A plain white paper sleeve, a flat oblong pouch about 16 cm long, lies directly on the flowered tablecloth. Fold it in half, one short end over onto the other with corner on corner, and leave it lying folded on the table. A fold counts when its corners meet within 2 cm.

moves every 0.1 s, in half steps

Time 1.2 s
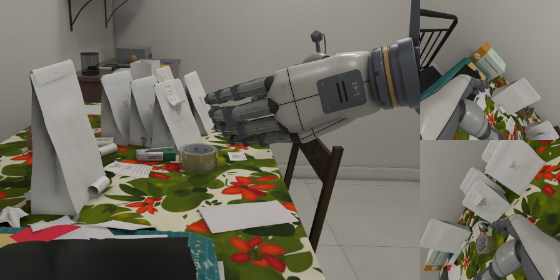C518 R542547507437511423433542561096t515488623i521606624m504606625r487607622l472604602e648551501 L515523365457519588584473547096t515512623i521394624m504394625r487393622l472396602e601556315

Lt500499500i500501500m500501500r500501500l500501500
L502502508496500500500t500496501i500505501m500505500r500505500l500503502
L505506522487502499500t500495501i500507501r500505500
L511510540475504499500t500492501i500507501m500505500r500505500
L515514552469504497500i500504500m500505500r500505500l500503501
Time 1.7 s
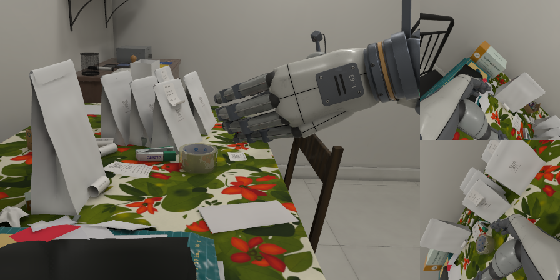C518 R542547507437511423433541561096t515488623i521606624m504606625r487607622l472604602e648551501 L517526371459531586585478549088t515504624i521403626m504400625r488399622l472399604e599554314

L517518557464504497500t500498500i500501500m500501500l500504502
L517522557463504499500t500493501i500504500m500502500r500503500
L518524558463504499500t499500500i500501500m500502500
L519524556464504497500t500501500i500499500
L517524557463506496500i500498500
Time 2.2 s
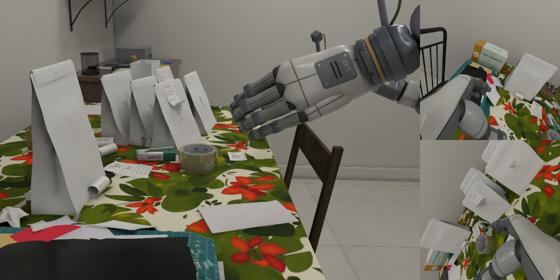C518 R542547507437511423433542561096t515488623i521606624m504606625r487607622l472604602e648551501 L522532385462556573586492550083t515501625i521405626m504403625r488403622l472402606e585548316

L517526557463506496500
L518528558463506499500
L518530558463504499500e432476554
L516532554463504496500e434470554
L514534553463504496500e441476565
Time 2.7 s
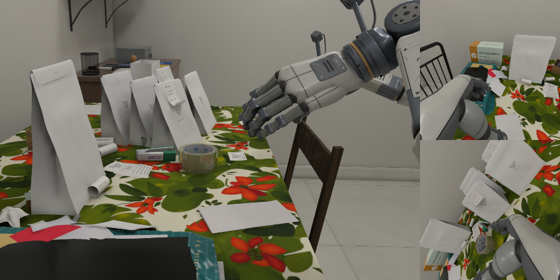C518 R542547507437511423433542561096t515488623i521606624m504606625r487607622l472604602e648551501 L527541400467581548588509546084t515503625i521404626m504403625r488403622l472402606e566542330

L515536556464506497500e445464563
L516538559463506496500e439420549
L514540553463506496500e442392549
L512542550464504497500e452398562
L508546547463504496500e465420580
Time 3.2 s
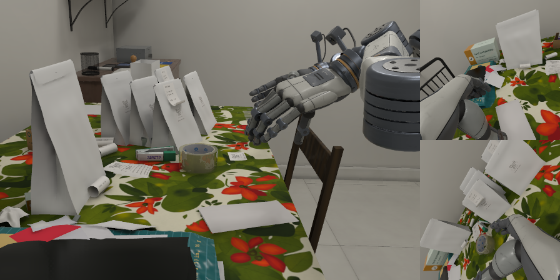C518 R542547507437511423433542561096t515488623i521606624m504606625r487607622l472604602e648551501 L531553414470593519591522536084t515503625i521404626m504403625r488403622l472402606e551522347

L507546546463506496500e479446588
L504544540466506498500e489470580
L503540530473504498500e495484565
L501532522479502496500e498492546
L500522516485502498500e499492532
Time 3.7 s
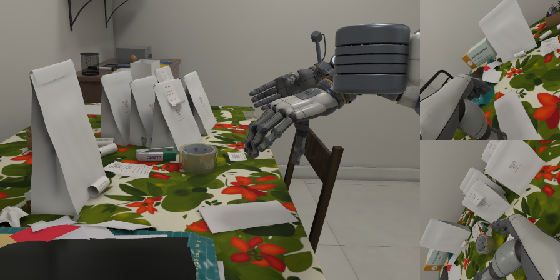C518 R542547507437511423433542561096t515488623i521606624m504606625r487607622l472604602e648552501 L532563422472596494592529526084t515503625i521404626m504403625r488403622l472402606e548514366

L499514509491502499500e500492519
hold
hold
hold
L498502499
L490516496501500494500e499494490
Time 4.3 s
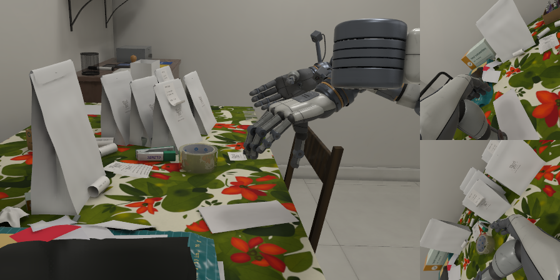C518 R542547507437511423433542561096t515488623i521606624m504606625r487607622l472604602e648552502 L532564422472596492592529525084t515503625i521404626m504403625r488403622l472402606e548513369

L482532491505500489500e499490483
L471546487506500483500e499500471
L463556484506500478500
L461560483507498476500
L464562482506498478500
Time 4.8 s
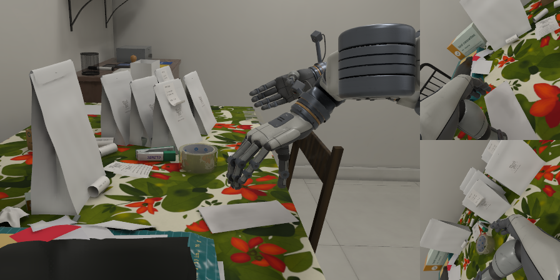C518 R542547507437511423433542561096t515488623i521606624m504606625r487607622l472604602e648552502 L524577419489599497596512527084t515503625i521404626m504403625r488403622l472402606e548515361

L473556486506500483500
L484546492504500486500
L492532498502500492500
L500520500
L500512500
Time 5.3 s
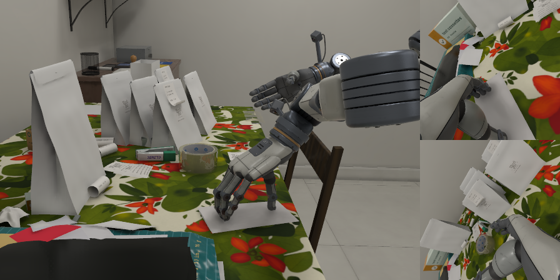C518 R542547507437511423433542561096t515488623i521606624m504606625r487607622l472604602e648552502 L521588417500600500596500527084t515503625i521404626m504403625r488403622l472402606e549521358

L500510500
L500506500
hold
hold
L502504501
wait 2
Lt500500499
Lt502485500i500510501m500514500r500514500l499507503
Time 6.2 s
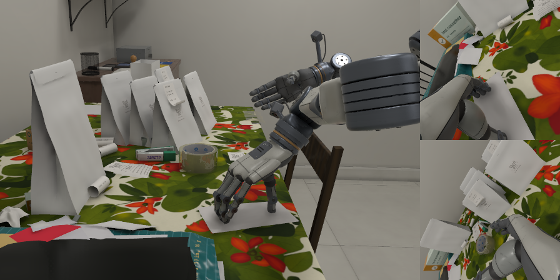C518 R542547507437511423433541561096t515488623i521606624m504606625r487607622l472604602e648552502 L521590417499600500596501527084t515502624i521404626m504403625r488404622l472403606e549522358

Lt503479500i500516501r500516501l498508503
Li500515500r500515500
Li500511499m500512500r500510500l499504501
Li500510499m500510500l500504501
hold
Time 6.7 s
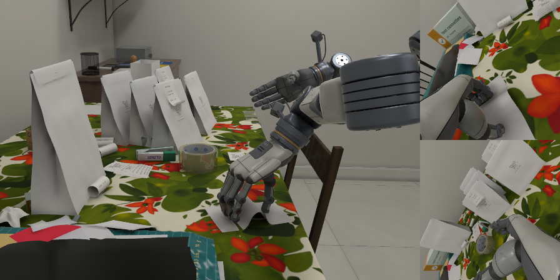C518 R542547507437511423432541561096t515488623i521606624m504606625r487607622l472604602e648552502 L521589417499600500596501527056t516490625i521419626m504420625r488421622l470412609e549522358

Ll501503500
Ll501503500
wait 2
L498500499500500500500t498500500i500512500m500512500r500512500l502509500
L498496499r500513500l501511500
L498494499
L498490499
L498486499i500513500m500512500
L498482499t498499500i500504500m500504500r500507500l501511499
L498476499t499485498i500508499m500504499r500505499
L497478501t501469493i500514496m500507497r500504499l501508499
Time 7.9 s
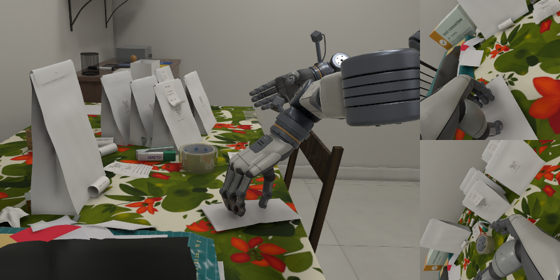C518 R542547507437511423433542561096t515488623i521606624m504606625r487607622l472604602e648552502 L521586417500600500596500527034t515479624i521431625m504429625r488431622l472427609e549521358

L501484498t503460487i499519494m500510497r500503500l500505500
L500482500t503471489i499517495m500511498r500505500l500506500
L500482500501500498500t498513506i500495503m500500502
L500482500501500494500t498516509i501494504m500500503r500505500l500505500
L500482500501500491500i501497503m500501502
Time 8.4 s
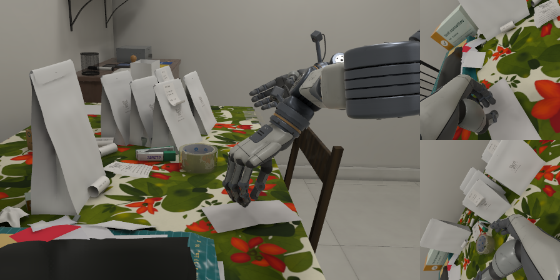C518 R542547507437511423433542561096t515488623i521606624m504606625r487607622l472604602e648552502 L521582417503600501596497527015t515466624i521438625m504436625r488437622l472435609e549518357

L503480502503500488500t501494498i500503499m500502499
L512480503505500484500t503477492i499512496m500506498
L518480504506500483500t500502500i500500501m500501500
L524482507506500483500t499510503i500496502m500500501
L528486508505500484500
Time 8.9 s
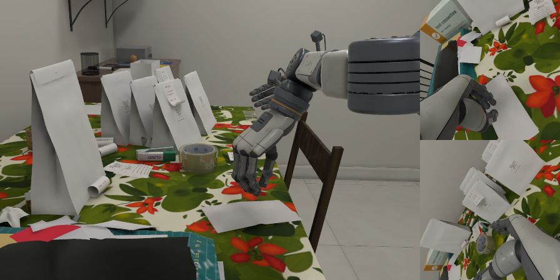C518 R542547507437511423433542561096t515488623i521606624m504606625r487607622l472604602e648552502 L526576419517598505595482526010t515465623i521440625m504440625r488439622l472436609e549517355

L528490508505500484500
L522494506504500486500
L511498505
hold
hold
hold
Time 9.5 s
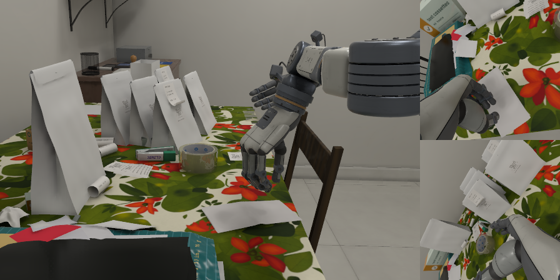C518 R542547507437511423433542561096t515488623i521606624m504606625r487607622l472604602e648552502 L530575420525597507593474526013t515467624i521439625m504440625r488439622l472436609e549517355

L497504498t500512500i500488500m500487500r500488500l500489500
L494506499498500503500t500524500i500476500m500475500r500480500l498479501
L492510498498500508500t500533500i500467500m500470501r500473501l500470498
L489512498498500508500t500526500i500475500m500479501r500480501
L488512497498498508500m500486500r500483499l502490497
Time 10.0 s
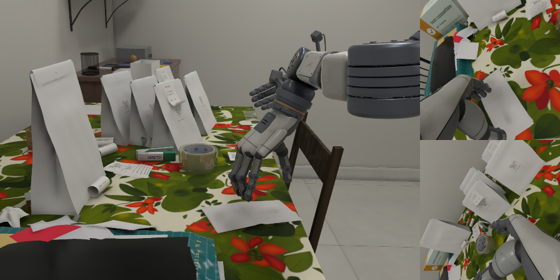C518 R542547507437511423433542561096t515488623i521606624m504606625r487607622l472604602e648552502 L528578419520598505594479527081t515502625i521404626m504407626r487409623l472406607e549518355

L488510497496498510500i500496499m500493499r500490499l501495498
L488510497496500510500r500494499
L489512495496500510500
L489512495498498511500
L489512498499498509500
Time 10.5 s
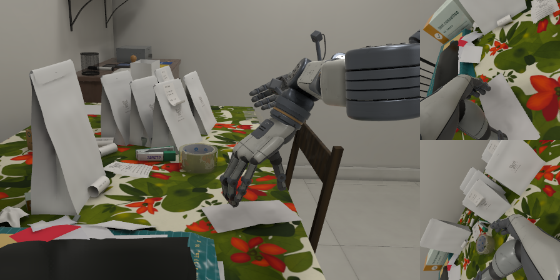C518 R542547507437511423433542561096t515488623i521606624m504606625r487607622l472604602e648552502 L524581418510599503595489528088t515504624i521402625m504402625r487401622l472402606e549519356

L491514499498500508500
L494516499496500510500
L496516500496498510500e500504507
L496516500496498510500e500504507
L497516498498500508500e500504507
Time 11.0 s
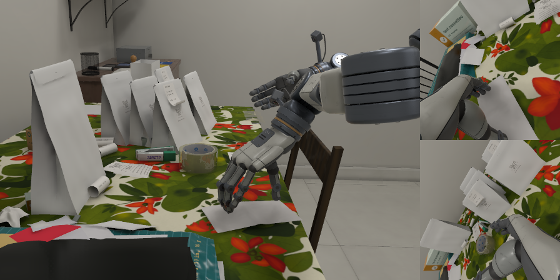C518 R542547507437511423433542561096t515488623i521606624m504606625r487607622l472604602e648551501 L522585418502600500596498529088t515504624i521402625m504402625r487401622l472402606e549520358

L500518500499500506500e500508507
L500514500500498504500e501508503
L500514500e501506503
L500512500
L500510500
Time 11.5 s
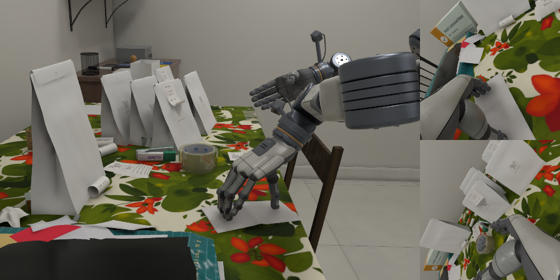C518 R542547507437511423433542561096t515488623i521606624m504606625r487607622l472604602e648551501 L522589418500600500596500530088t515504624i521402625m504402625r487401622l472402606e549522359

L500510500
L500510500
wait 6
Lm501499501
hold
hold
hold
hold
Lt501495500i500505500m500504500r500504500l500503501
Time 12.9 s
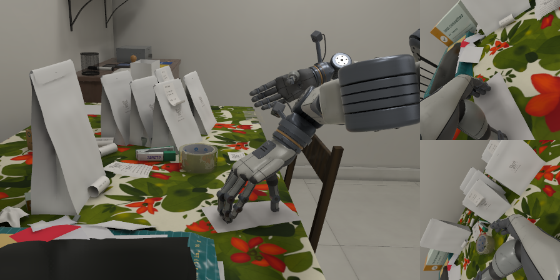C518 R542547507437511423433541561096t515488623i521606624m504606625r487607622l472604602e648551501 L522590418499600500595501530088t515505624i521402625m504402626r487401622l472402606e549523359

Lt503481501i500515502m500515500r500516501l497504502
Lt503479500i501516501r500516501l496504502
Lt503482500i500515500m500514500r500516500
Li500510499m500512499r500510499l499501500
Li500507499m500509500
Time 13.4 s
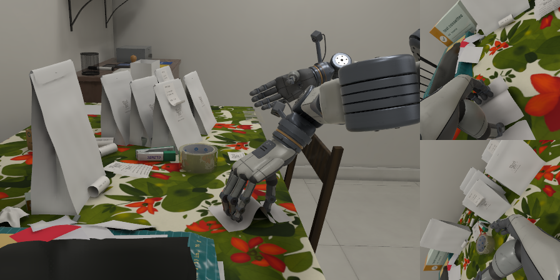C518 R542547507437511423432541561096t515488623i521606624m504606625r487607622l472604602e648551501 L522589418500600500596500530053t517488625i521421626m504419625r487422622l469408608e549523359

Ll501502500
Ll501505501
Ll502506501
Ll502506501
Ll501505500
Ll501505500
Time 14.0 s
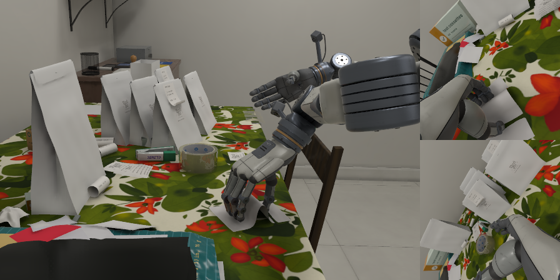C518 R542547507437511423432541561096t515488623i521606624m504606625r487607622l472604602e648551501 L522589418500600500596500529047t518486625i521424625m504424625r487424622l471417609e549523359

Ll501505500
Lt497491500i500508500m500509500r500508500l501507500
L501502498t497488500i500512500m500512500r500512500l501511500
L501502498t497487500i500512500m500513500r500512500l500511500
L498500499t499487499i500505500m500497499r500505500l500511500
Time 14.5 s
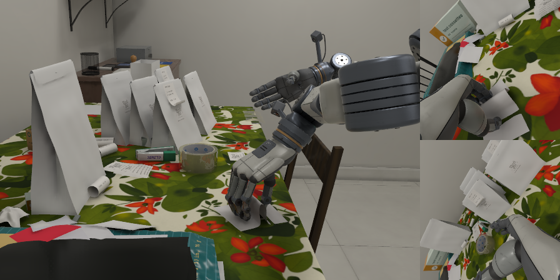C518 R542547507437511423433542561096t515488623i521606624m504606625r487607622l472604602e648551501 L522589418500600500596500530025t515476625i521436625m504436626r487436622l472431609e549523359

L498498499t500494499i500504500r500503500l500505500
L500496500t500494500r500502500l500504500
L500494500t500493498i500504499m500505500r500503500l500503500
L500492500t502479492i499511496m500511498
L501490498t504468485i499517493m500514497r500503500l500503500
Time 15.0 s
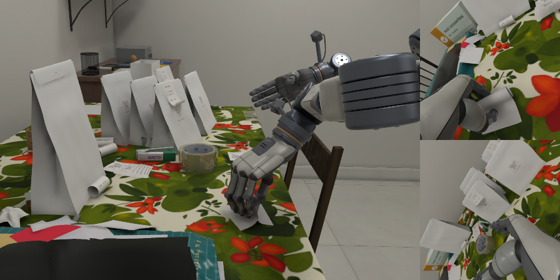C518 R542547507437511423433542561096t515488623i521606624m504606625r487607622l472604602e648551501 L522588418500600500596500530003t516458621i521444623m504436624r487440622l472438609e549522359

L501486498t503477489i499513495
L500482500t502484493i500511496r500503500l500502500
L499478502502502497500t502488495i500510497m500501500l500502500
L500478500501502494500t501492498i499509498m500500501r500503500l500503500
L502476501502500492500t500496499i499507498
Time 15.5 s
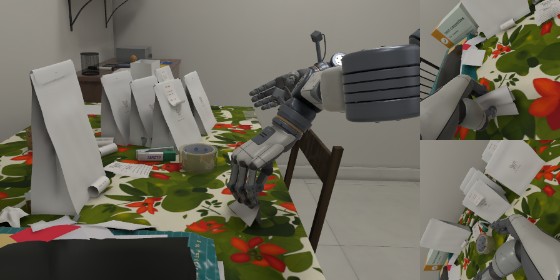C518 R542547507437511423433542561096t515488623i521606624m504606625r487607622l472604602e648551501 L522583418503600501596497529000t516456621i521443625m504441623r487443622l472442610e549520358

L503474502504500490500t500499500i499505499m500500501r500503500l500503500
L511476502505500484500t500501501r500503500
L518478504505500480500t500503502i500503500m500499501
L525482508504500482500t500504502
L527484510505500484500r500501499l500501500
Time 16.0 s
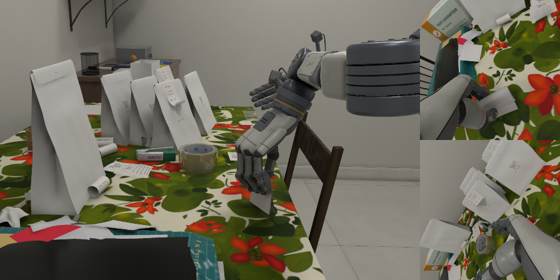C518 R542547507437511423433542561096t515488623i521606624m504606625r487607622l472604602e648551501 L526577419516599505594483529002t515460623i521445625m504441625r487446622l472444610e549517356

L525490508505500484500r500502499l500502500
L517494506504500486500t500501500e499492497
L508498502r500501500e499492497
L502498501501500498500t500501500
hold
hold
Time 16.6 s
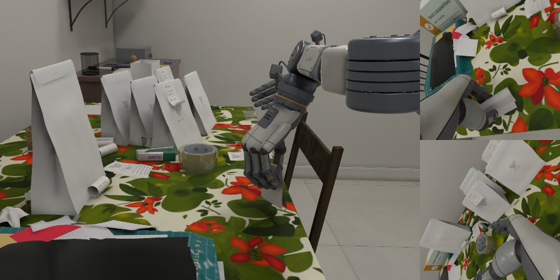C518 R542547507437511423433542561096t515488623i521606624m504606625r487607622l472604602e648552502 L531575420525597508592474528005t515463624i521446625m504441625r487448621l472446610e549516356

L500504500
L494512499502500492500
L486520496504500486500
L477526491506500483500
L473528490507500485500i500499500
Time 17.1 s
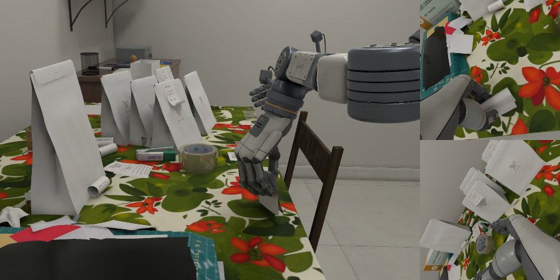C518 R542547507437511423433542561096t515488623i521606624m504606625r487607622l472604602e648552502 L528579420533594510590465528005t515463624i521446625m504441625r487448621l472446610e549519354

L470526491504500490500
L469522490
L469518490499500506500
L469516490497500512500
L474512493494500517500
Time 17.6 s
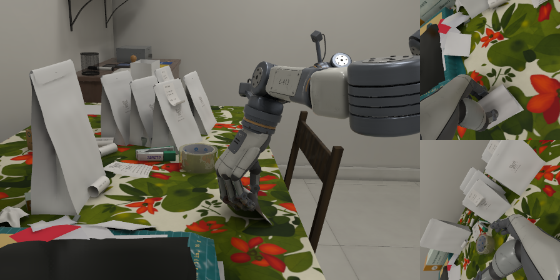C518 R542547507437511423433542561096t515488623i521606624m504606625r487607622l472604602e648552502 L521584417535593511589464527005t515463624i521445625m504441625r487448621l472446610e550522354

L480506495493500519500
L488502497496500514500
Lt500501500
hold
hold
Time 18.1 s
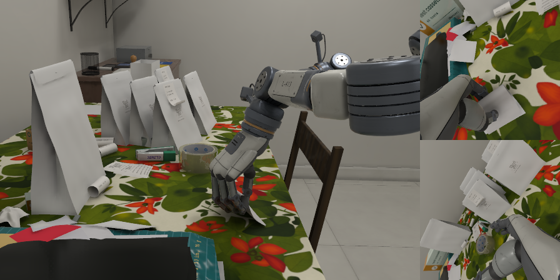C518 R542547507437511423433542561096t515488623i521606624m504606625r487607622l472604602e648552502 L517586416525597508592474528006t515464624i521445625m504441625r487448621l472446610e549522355

L492504498496500510500t500503501i500497501m500497501r500497501l500497501
L484508495494500522500t500515502i500484502m500486502r500486502l498486502
L486508496492500525500t500528501i500475501m500474501r499467501l499470501
L490506496490500527500t500528500i500474500m500480500r500466499l501473499
L492504498492498528500t500519499i500480499m500484499l501482497e498494511
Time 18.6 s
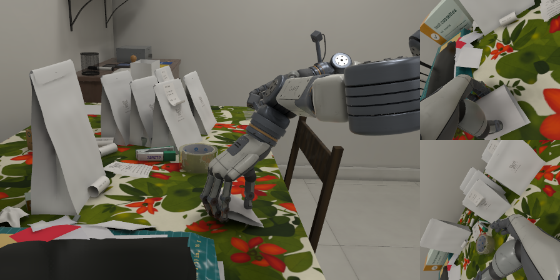C518 R542547507437511423433542561096t515488623i521606624m504606625r487607622l472604602e648552502 L513587415510599503595490529046t515484626i521425627m504421626r487424624l470423612e549522356

L497502498493500526500i500489499m500492499l502490497e498496511
L498498499493500524500l501493498
L498498499492500521500l500493498
L498496499493500519500
L498496499496500514500
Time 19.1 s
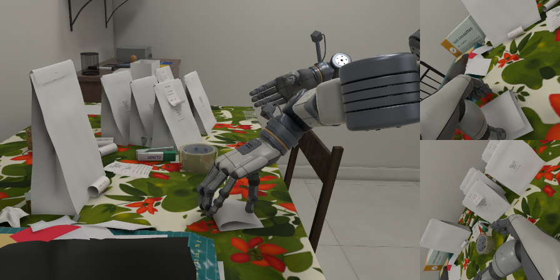C518 R542547507437511423433542561096t515488623i521606624m504606625r487607622l472604602e648551501 L511587414485599496595516529072t515497625i521410626m504410625r487409622l473409608e549522359

L496492500496500510500
L494484499
L495478497499498502500
L495474497
L494470499502500497500
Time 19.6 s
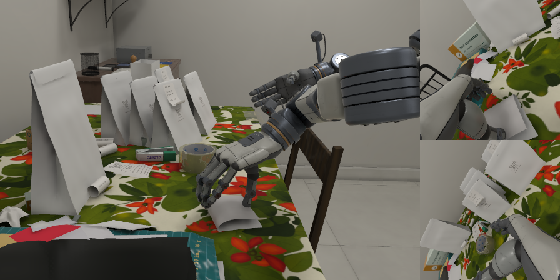C518 R542547507437511423433542561096t515488623i521606624m504606625r487607622l472604602e648551501 L510583414480598494593521529072t515497625i521410626m504410625r487409622l472408608e549520359

L494466499502502492500
L499468497502502489500e499474486
L508472495503500488500e500476484
L516476493506500487500
L523480493504500486500
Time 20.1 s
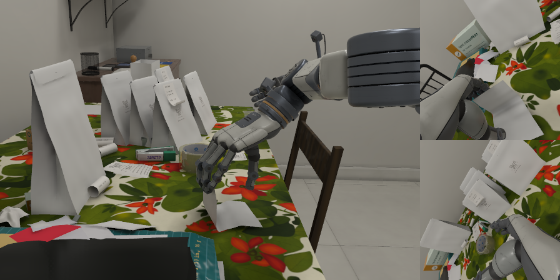C518 R542547507437511423432542561096t515488623i521606624m504606625r487607622l472604602e648551501 L511575413489599497595512529072t515497625i521410626m504410625r487409622l472408608e549515355

L529488494503500488500
L533496497503500488500
L533506497503500488500
L529510502504500490500
L526514504501500494500
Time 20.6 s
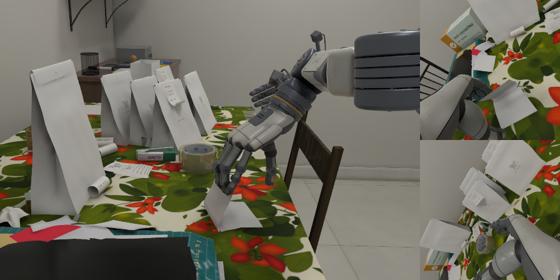C518 R542547507437511423433542561096t515488623i521606624m504606625r487607622l472604602e648551501 L519573412500600500596500529072t515497625i521410626m504410625r487409622l472408608e549515352

L521516504500500496500
L512510503
hold
L500500500
hold
L498502499
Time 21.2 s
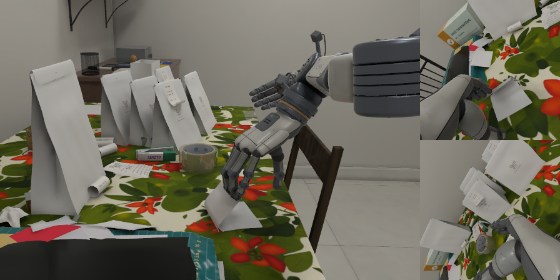C518 R542547507437511423433542561096t515488623i521606624m504606625r487607622l472604602e648551501 L523576413503600500596497529072t515497625i521410626m504410625r487409622l472408608e549517352

L494512499498502499500
L488524500494506499500
L488532500e498504511
L491536499e499510509
L490534496
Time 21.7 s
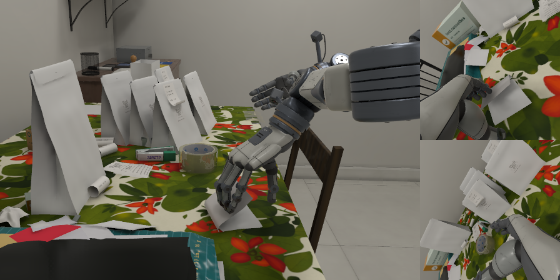C518 R542547507437511423433542561096t515488623i521606624m504606625r487607622l472604602e648551501 L521582412503600497596497527072t515497625i521410626m504410625r487409622l472408608e549518353

L490530496
L492522498
L496518500
L498512499
L498508499
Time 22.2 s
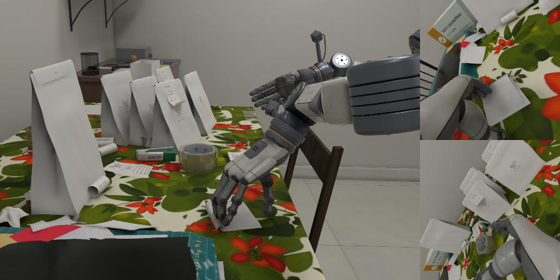C518 R542547507437511423433542561096t515488623i521606624m504606625r487607622l472604602e648551501 L519588412503600498596497526072t515497625i521410626m504410625r487409622l472408608e550522354

L500506500
L500506500
hold
Li500500499
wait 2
L500496500i500499500
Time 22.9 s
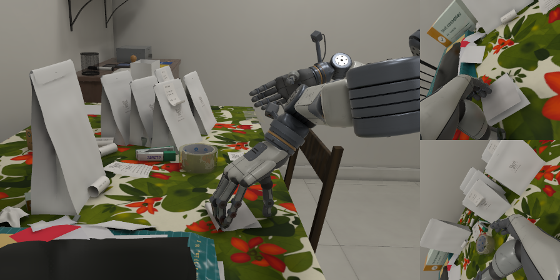C518 R542547507437511423433542561096t515488623i521606624m504606625r487607622l472604602e648551501 L519589412503600498596498526072t515497625i521410625m504410625r487409622l472408608e550522354

L502488501
L501480503
L500474504
L501470510
L504472517
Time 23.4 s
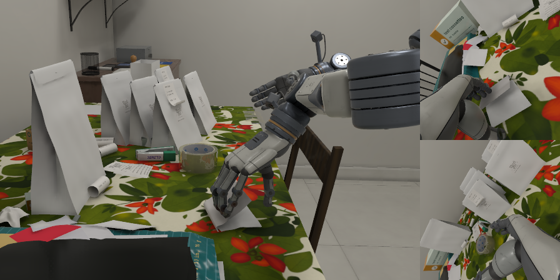C518 R542547507437511423433542561096t515488623i521606624m504606625r487607622l472604602e648551501 L519584413503600498596497527073t515497625i521409625m504410625r487409622l472408608e549520354

L505480519
L503488518i500501501
L501494510
Li500501500
hold
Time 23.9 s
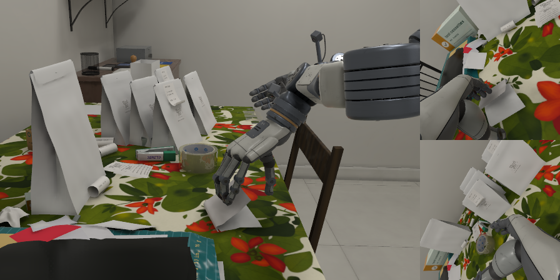C518 R542547507437511423433542561096t515488623i521606624m504606625r487607622l472604602e648551501 L520580417503600498596497527072t515497625i521410625m504410625r487409622l472408608e549519357

hold
hold
L494502510
L487504520
L484510526
L485518524e498500529
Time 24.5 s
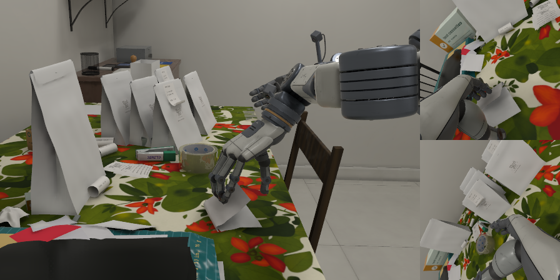C518 R542547507437511423433542561096t515488623i521606624m504606625r487607622l472604602e648551501 L518581420503600498596497527072t515497625i521410625m504410625r487409622l472408608e549520361

L488524516e500506523
L490524508500500500500
L493522503
L496518500
L498514499
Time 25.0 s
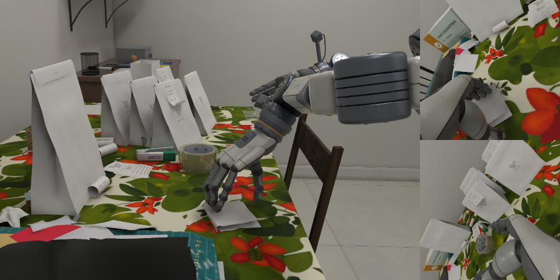C518 R542547507437511423433542561096t515488623i521606624m504606625r487607622l472604602e648551501 L515587422504600497596497526072t515497625i521410625m504410625r487409622l472408608e549522364

L500510500
L500508500
L500506500
hold
hold
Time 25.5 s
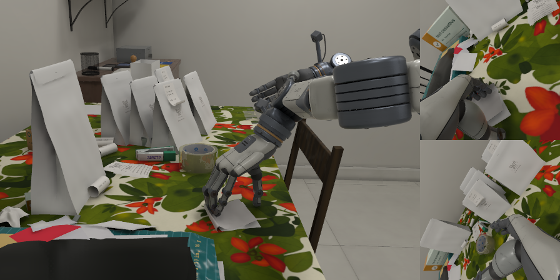C518 R542547507437511423433542561096t515488623i521606624m504606625r487607622l472604602e648551501 L515589422503600497596497526072t515497625i521410625m504410625r487409622l472408608e549523364

L502488501
L503476499
L505466496
L508466491
L514474485
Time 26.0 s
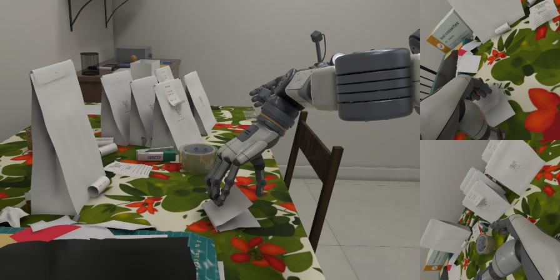C518 R542547507437511423433542561096t515488623i521606624m504606625r487607622l472604602e648551501 L516583421503600497596497527072t515497625i521410625m504410625r487409622l472408608e549520362

L519488484
L517504484
L511516490
L506524494
L501524498e501506503
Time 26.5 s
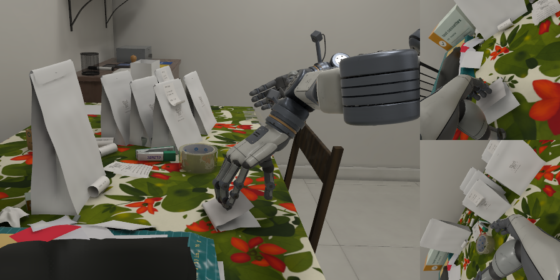C518 R542547507437511423433542561096t515488623i521606624m504606625r487607622l472604602e648551501 L520584418504600497596497526072t515497625i521410625m504410625r487409622l472408608e549521359

L500520500
L500516500
L500514500
L500510500
L500508500
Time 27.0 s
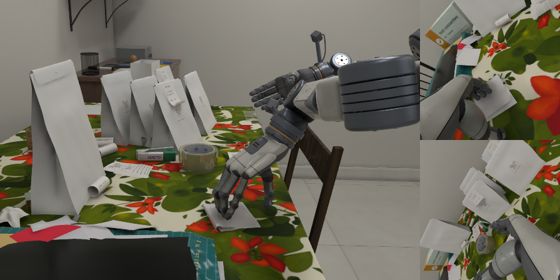C518 R542547507437511423433542561096t515488623i521606624m504606625r487607622l472604602e648551501 L520588418504600497596497526072t515497625i521410625m504410625r487409622l472408608e549523360

L500508500
hold
hold
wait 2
L502502501
L506502501i500499500m501499500
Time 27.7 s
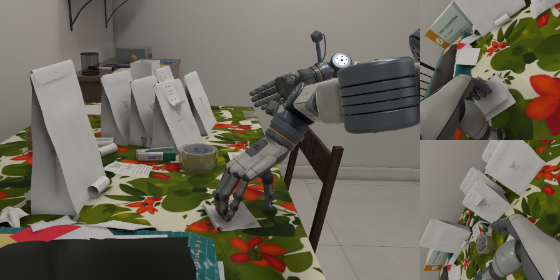C518 R542547507437511423433542561096t515488623i521606624m504606625r487607622l472604602e648551501 L520589418503600497596498526073t515497625i521410625m504410625r487409622l472408608e549523360

L510502504
L511502505
L512502503
L512502503i500501501
L512502503m500502501
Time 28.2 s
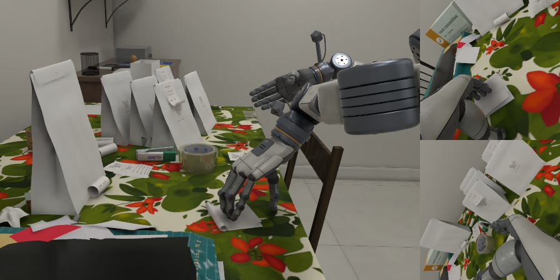C518 R542547507437511423433542561096t515488623i521606624m504606625r487607622l472604602e648551501 L523589419503600497596498526074t515497625i521408626m505408625r487409622l472408608e549524360

L512502503i500502501
L511502505i500503500
L510502504m499503500
Lm499504500
hold
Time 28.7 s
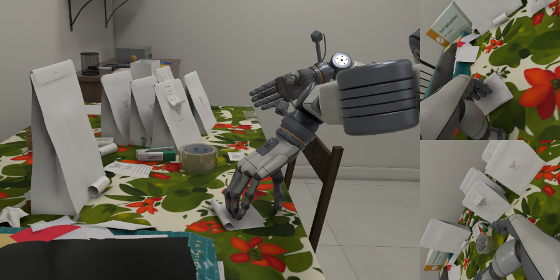C518 R542547507437511423433542561096t515488623i521606624m504606625r487607622l472604602e648551501 L525589420503600497596498526073t515497625i521411626m504409626r487409622l472408608e549524361

hold
Lm500503500
Li500499500
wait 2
L504502500
L508502502
L510502504i500499499m501502500
L510502504i500500499
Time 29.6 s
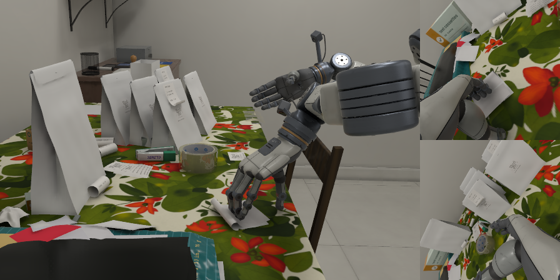C518 R542547507437511423433542561096t515488623i521606624m504606625r487607622l472604602e648551501 L526589420503600497596498526073t515497625i521410625m504410625r487409622l472408608e549524361

L506498501
L504492500
L500482500i500500501
L498474499m499500500
L494466499m499498500e497478498
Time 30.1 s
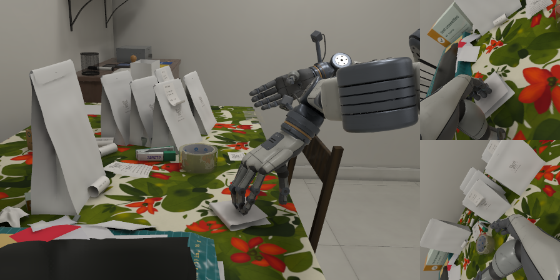C518 R542547507437511423433542561096t515488623i521606624m504606625r487607622l472604602e648551501 L527587420504600497596497526072t515497625i521409625m505412625r487409622l472408608e549523361

L494462499e497474498
L494464499e498478496
L494472499e498482499
L494484499
L498496499
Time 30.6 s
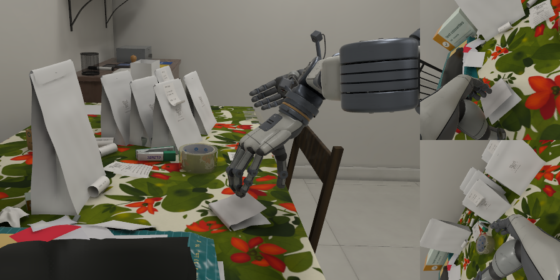C518 R542547507437511423433542561096t515488623i521606624m504606625r487607622l472604602e648551501 L526578420504600498596497526073t515497625i521410626m504410625r487409622l472408608e548517360

hold
hold
L492506498500496500500t500506500i500494500m500494500r500494500l500494498
L482514496500492500500
L473520495500490500500
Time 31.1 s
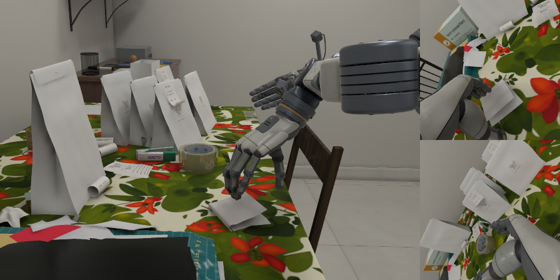C518 R542547507437511423433542561096t515488623i521606624m504606625r487607622l472604602e648551501 L524579419504600498596497529082t515502625i521405626m504405626r487404622l472404606e549518360

L470524496500488500500
L475524494500488500500
L486524496500490500500
L494520499
L497516501
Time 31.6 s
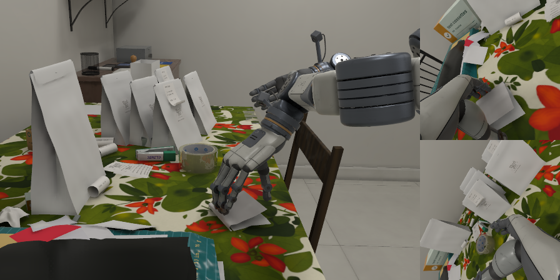C518 R542547507437511423433542561096t515488623i521606624m504606625r487607622l472604602e648551501 L519585418504600498593497538084t515503625i521404626m504404625r487403622l472403606e549522362

L500512500
L500510500
hold
L502504501500500500500
hold
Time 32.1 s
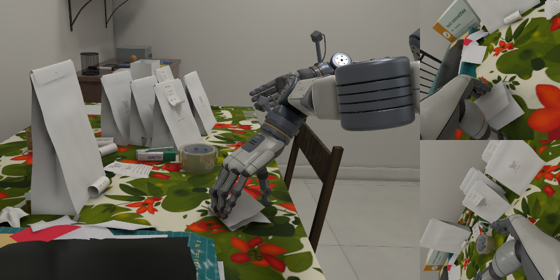C518 R542547507437511423433542561096t515488623i521606624m504606625r487607622l472604602e648551501 L519587418504600498593497538085t515503625i521404626m504403625r487403622l472403606e549523363

hold
Lm501501500
hold
L500498500500498500500m501501500
L500494500500494500500m500501500
L502486501500494500500
L507478504
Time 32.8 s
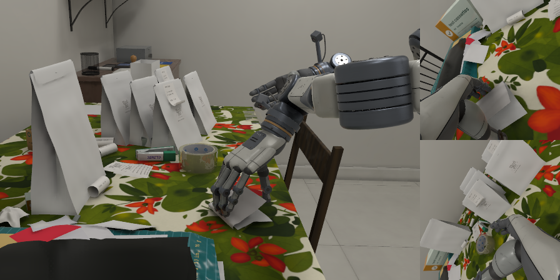C518 R542547507437511423433542561096t515488623i521606624m504606625r487607622l472604602e648551501 L519585418504600498591498541085t515503625i521404626m504404625r487403622l472402606e549523363

L515478507
L521486508
L521496508
L516502508
L510506506
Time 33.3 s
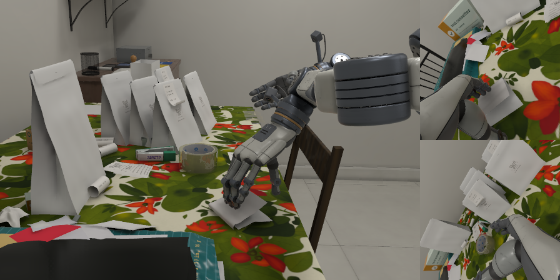C518 R542547507437511423433542561096t515488623i521606624m504606625r487607622l472604602e648551501 L523583420504600498591498541085t515503625i521404626m504404625r487403622l472402606e549522364

Lm500499500
hold
hold
hold
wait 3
L507504507500496500500
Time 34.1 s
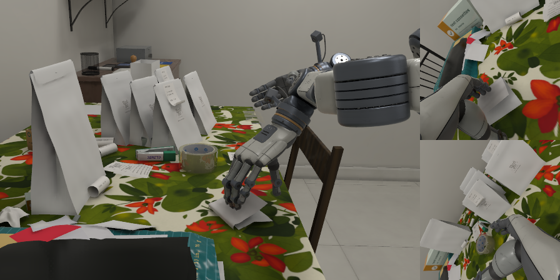C518 R542547507437511423433542561096t515488623i521606624m504606625r487607622l472604602e648551501 L524584421504600498591498541085t515503625i521404626m504403625r487403622l472402606e549523365

L514508516500494500500e501504522
L514512516e500500519
L507514507e501504510
L504514500
L503514499
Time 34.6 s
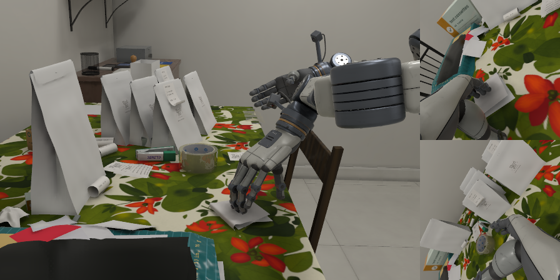C518 R542547507437511423433541561096t515488623i521606624m504606625r487607622l472604602e648551501 L527587423504600498590497543085t515503625i521404626m504403625r487403622l472402606e549524368

L500512500
L500510500
L500508500
L500506500
L502504501
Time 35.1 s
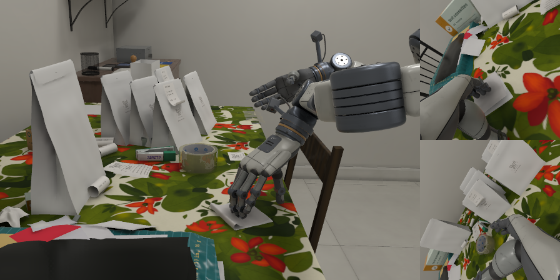C518 R542547507437511423433542561096t515488623i521606624m504606625r487607622l472604602e648551501 L527589423504600498590498543085t515503625i521404626m504403625r487403622l472402606e550525368

L503504502
L507504504m500501500
L511502505
L513502506
L512502507
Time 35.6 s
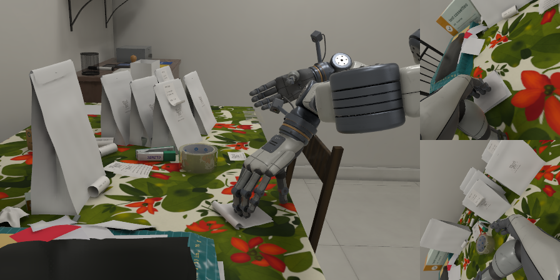C518 R542547507437511423433542561096t515488623i521606624m504606625r487607622l472604602e648551501 L529589424503600498590498543086t515503625i521403626m504402625r487403622l472402606e550526369

L512502507m499503501
L515502507
L515502507
L518502509i500501500m500504501
L523502512i500501500
L529502513i500501500m500505501e504514512
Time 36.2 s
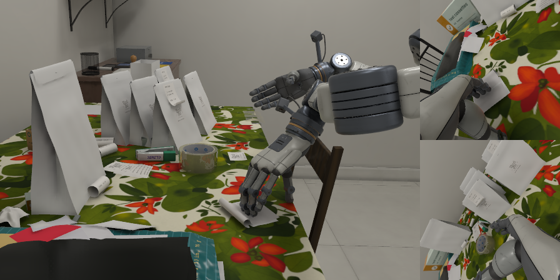C518 R542547507437511423433542561096t515488623i521606624m504606625r487607622l472604602e648551501 L533589426503600498590498543085t515503625i521404626m504402625r487403622l472402606e550527371

L510504504m500505500e504518500
L507504504e504518500
hold
L500502500m500504500
hold
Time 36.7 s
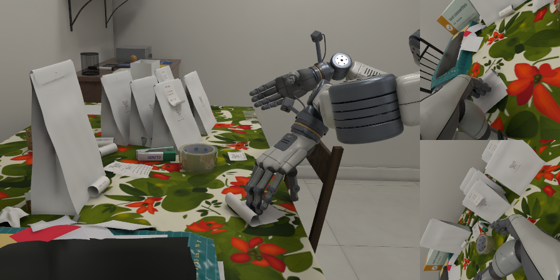C518 R542547507437511423433542561096t515488623i521606624m504606625r487607622l472604602e648551501 L535589427503600498590498543084t515503625i521404626m504404625r487403622l472402606e551530372

hold
Li500499500
hold
hold
Lm501502501
Li500499499m501501501
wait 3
Lm500500501
hold
Li500500501m500499500
hold
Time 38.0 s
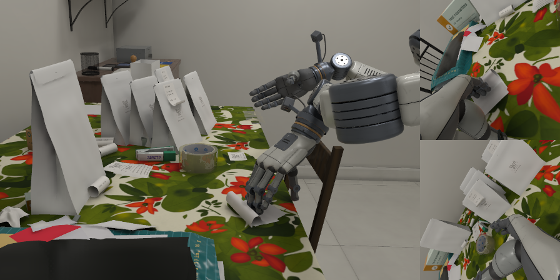C518 R542547507437511423433541561096t515488623i521606624m504606625r487607622l472604602e648551501 L535589427503600498590498543084t515503625i521403625m504405626r487403622l472402606e551529372

Lm500498500
Li500501500
hold
L495500497
L495494497
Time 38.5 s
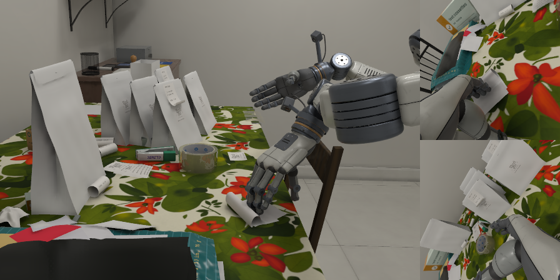C518 R542547507437511423433542561096t515488623i521606624m504606625r487607622l472604602e648551501 L535589427503600498590498543084t515503625i521404626m504404626r487403622l472402606e551529372

L493488496m500498500
L492482498
L490474496m500500499
L487470494m500501500
L485466493e493466493
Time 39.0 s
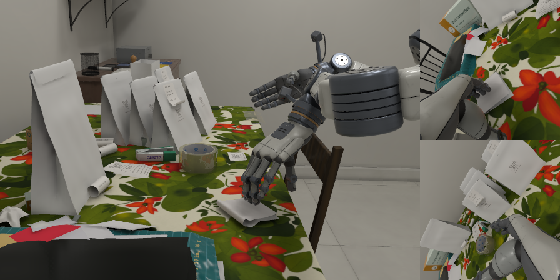C518 R542547507437511423433542561096t515488623i521606624m504606625r487607622l472604602e648551501 L532583426504600498590497543085t515503625i521404626m504403625r487403622l472402606e550527370

L486466492e491456495
L491478495
hold
hold
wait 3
L502486501499500506500t500506500i500494500m500494500r500494500l500496498e498480503
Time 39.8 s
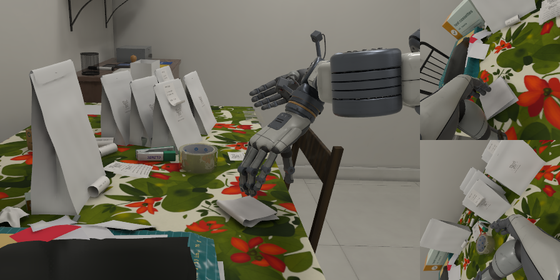C518 R542547507437511423433542561096t515488623i521606624m504606625r487607622l472604602e648551501 L531579425504600498590497543084t515503625i521404626m504404626r487403622l472402606e549521369

L504470500494500513500e497460512
L508456495492502521500e498464511
L512448488490502524500t500501500e500476512
L518448483490500527500e499472506
L521450478490502527500e503448511
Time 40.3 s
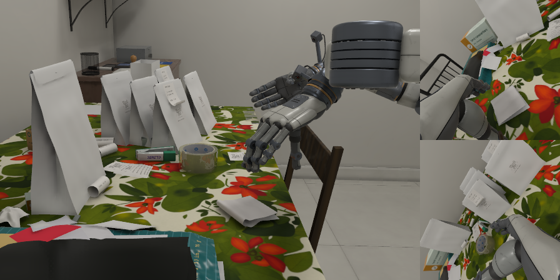C518 R542547507437511423433542561096t515488623i521606624m504606625r487607622l472604602e648551501 L533567423484598491589518542096t515509624i521398625m504398626r487397622l472399604e549512372

L517458480492502521500e504436509
L512468484493500515500e508444514
L508482491495500509500e505464510
hold
hold
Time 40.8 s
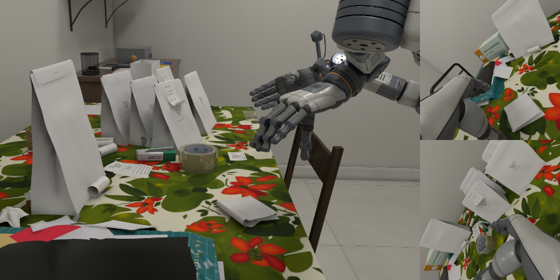C518 R542547507437511423432542561096t515488623i521606624m504606625r487607622l472604602e648551501 L535560419472595487586531539096t515509624i521398625m504398626r487397622l472399604e550501375

hold
hold
hold
hold
hold
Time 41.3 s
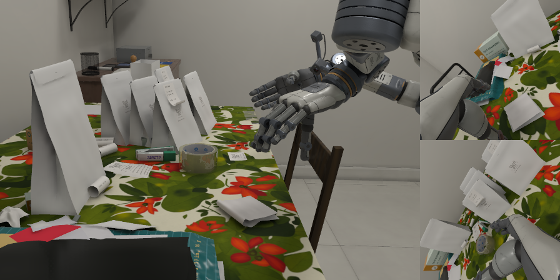C518 R542547507437511423433542561096t515488623i521606624m504606625r487607622l472604602e648551501 L535560419472595487587531539096t515509624i521398625m504398626r487397622l472399604e550501375

hold
hold
hold
hold
hold
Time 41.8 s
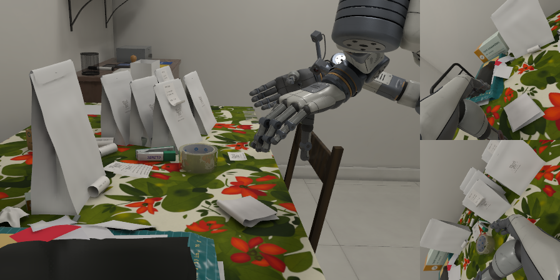C518 R542547507437511423433542561096t515488623i521606624m504606625r487607622l472604602e648551501 L535560419472595487587531539096t515509624i521398625m504398626r487397622l472399604e550501375

done
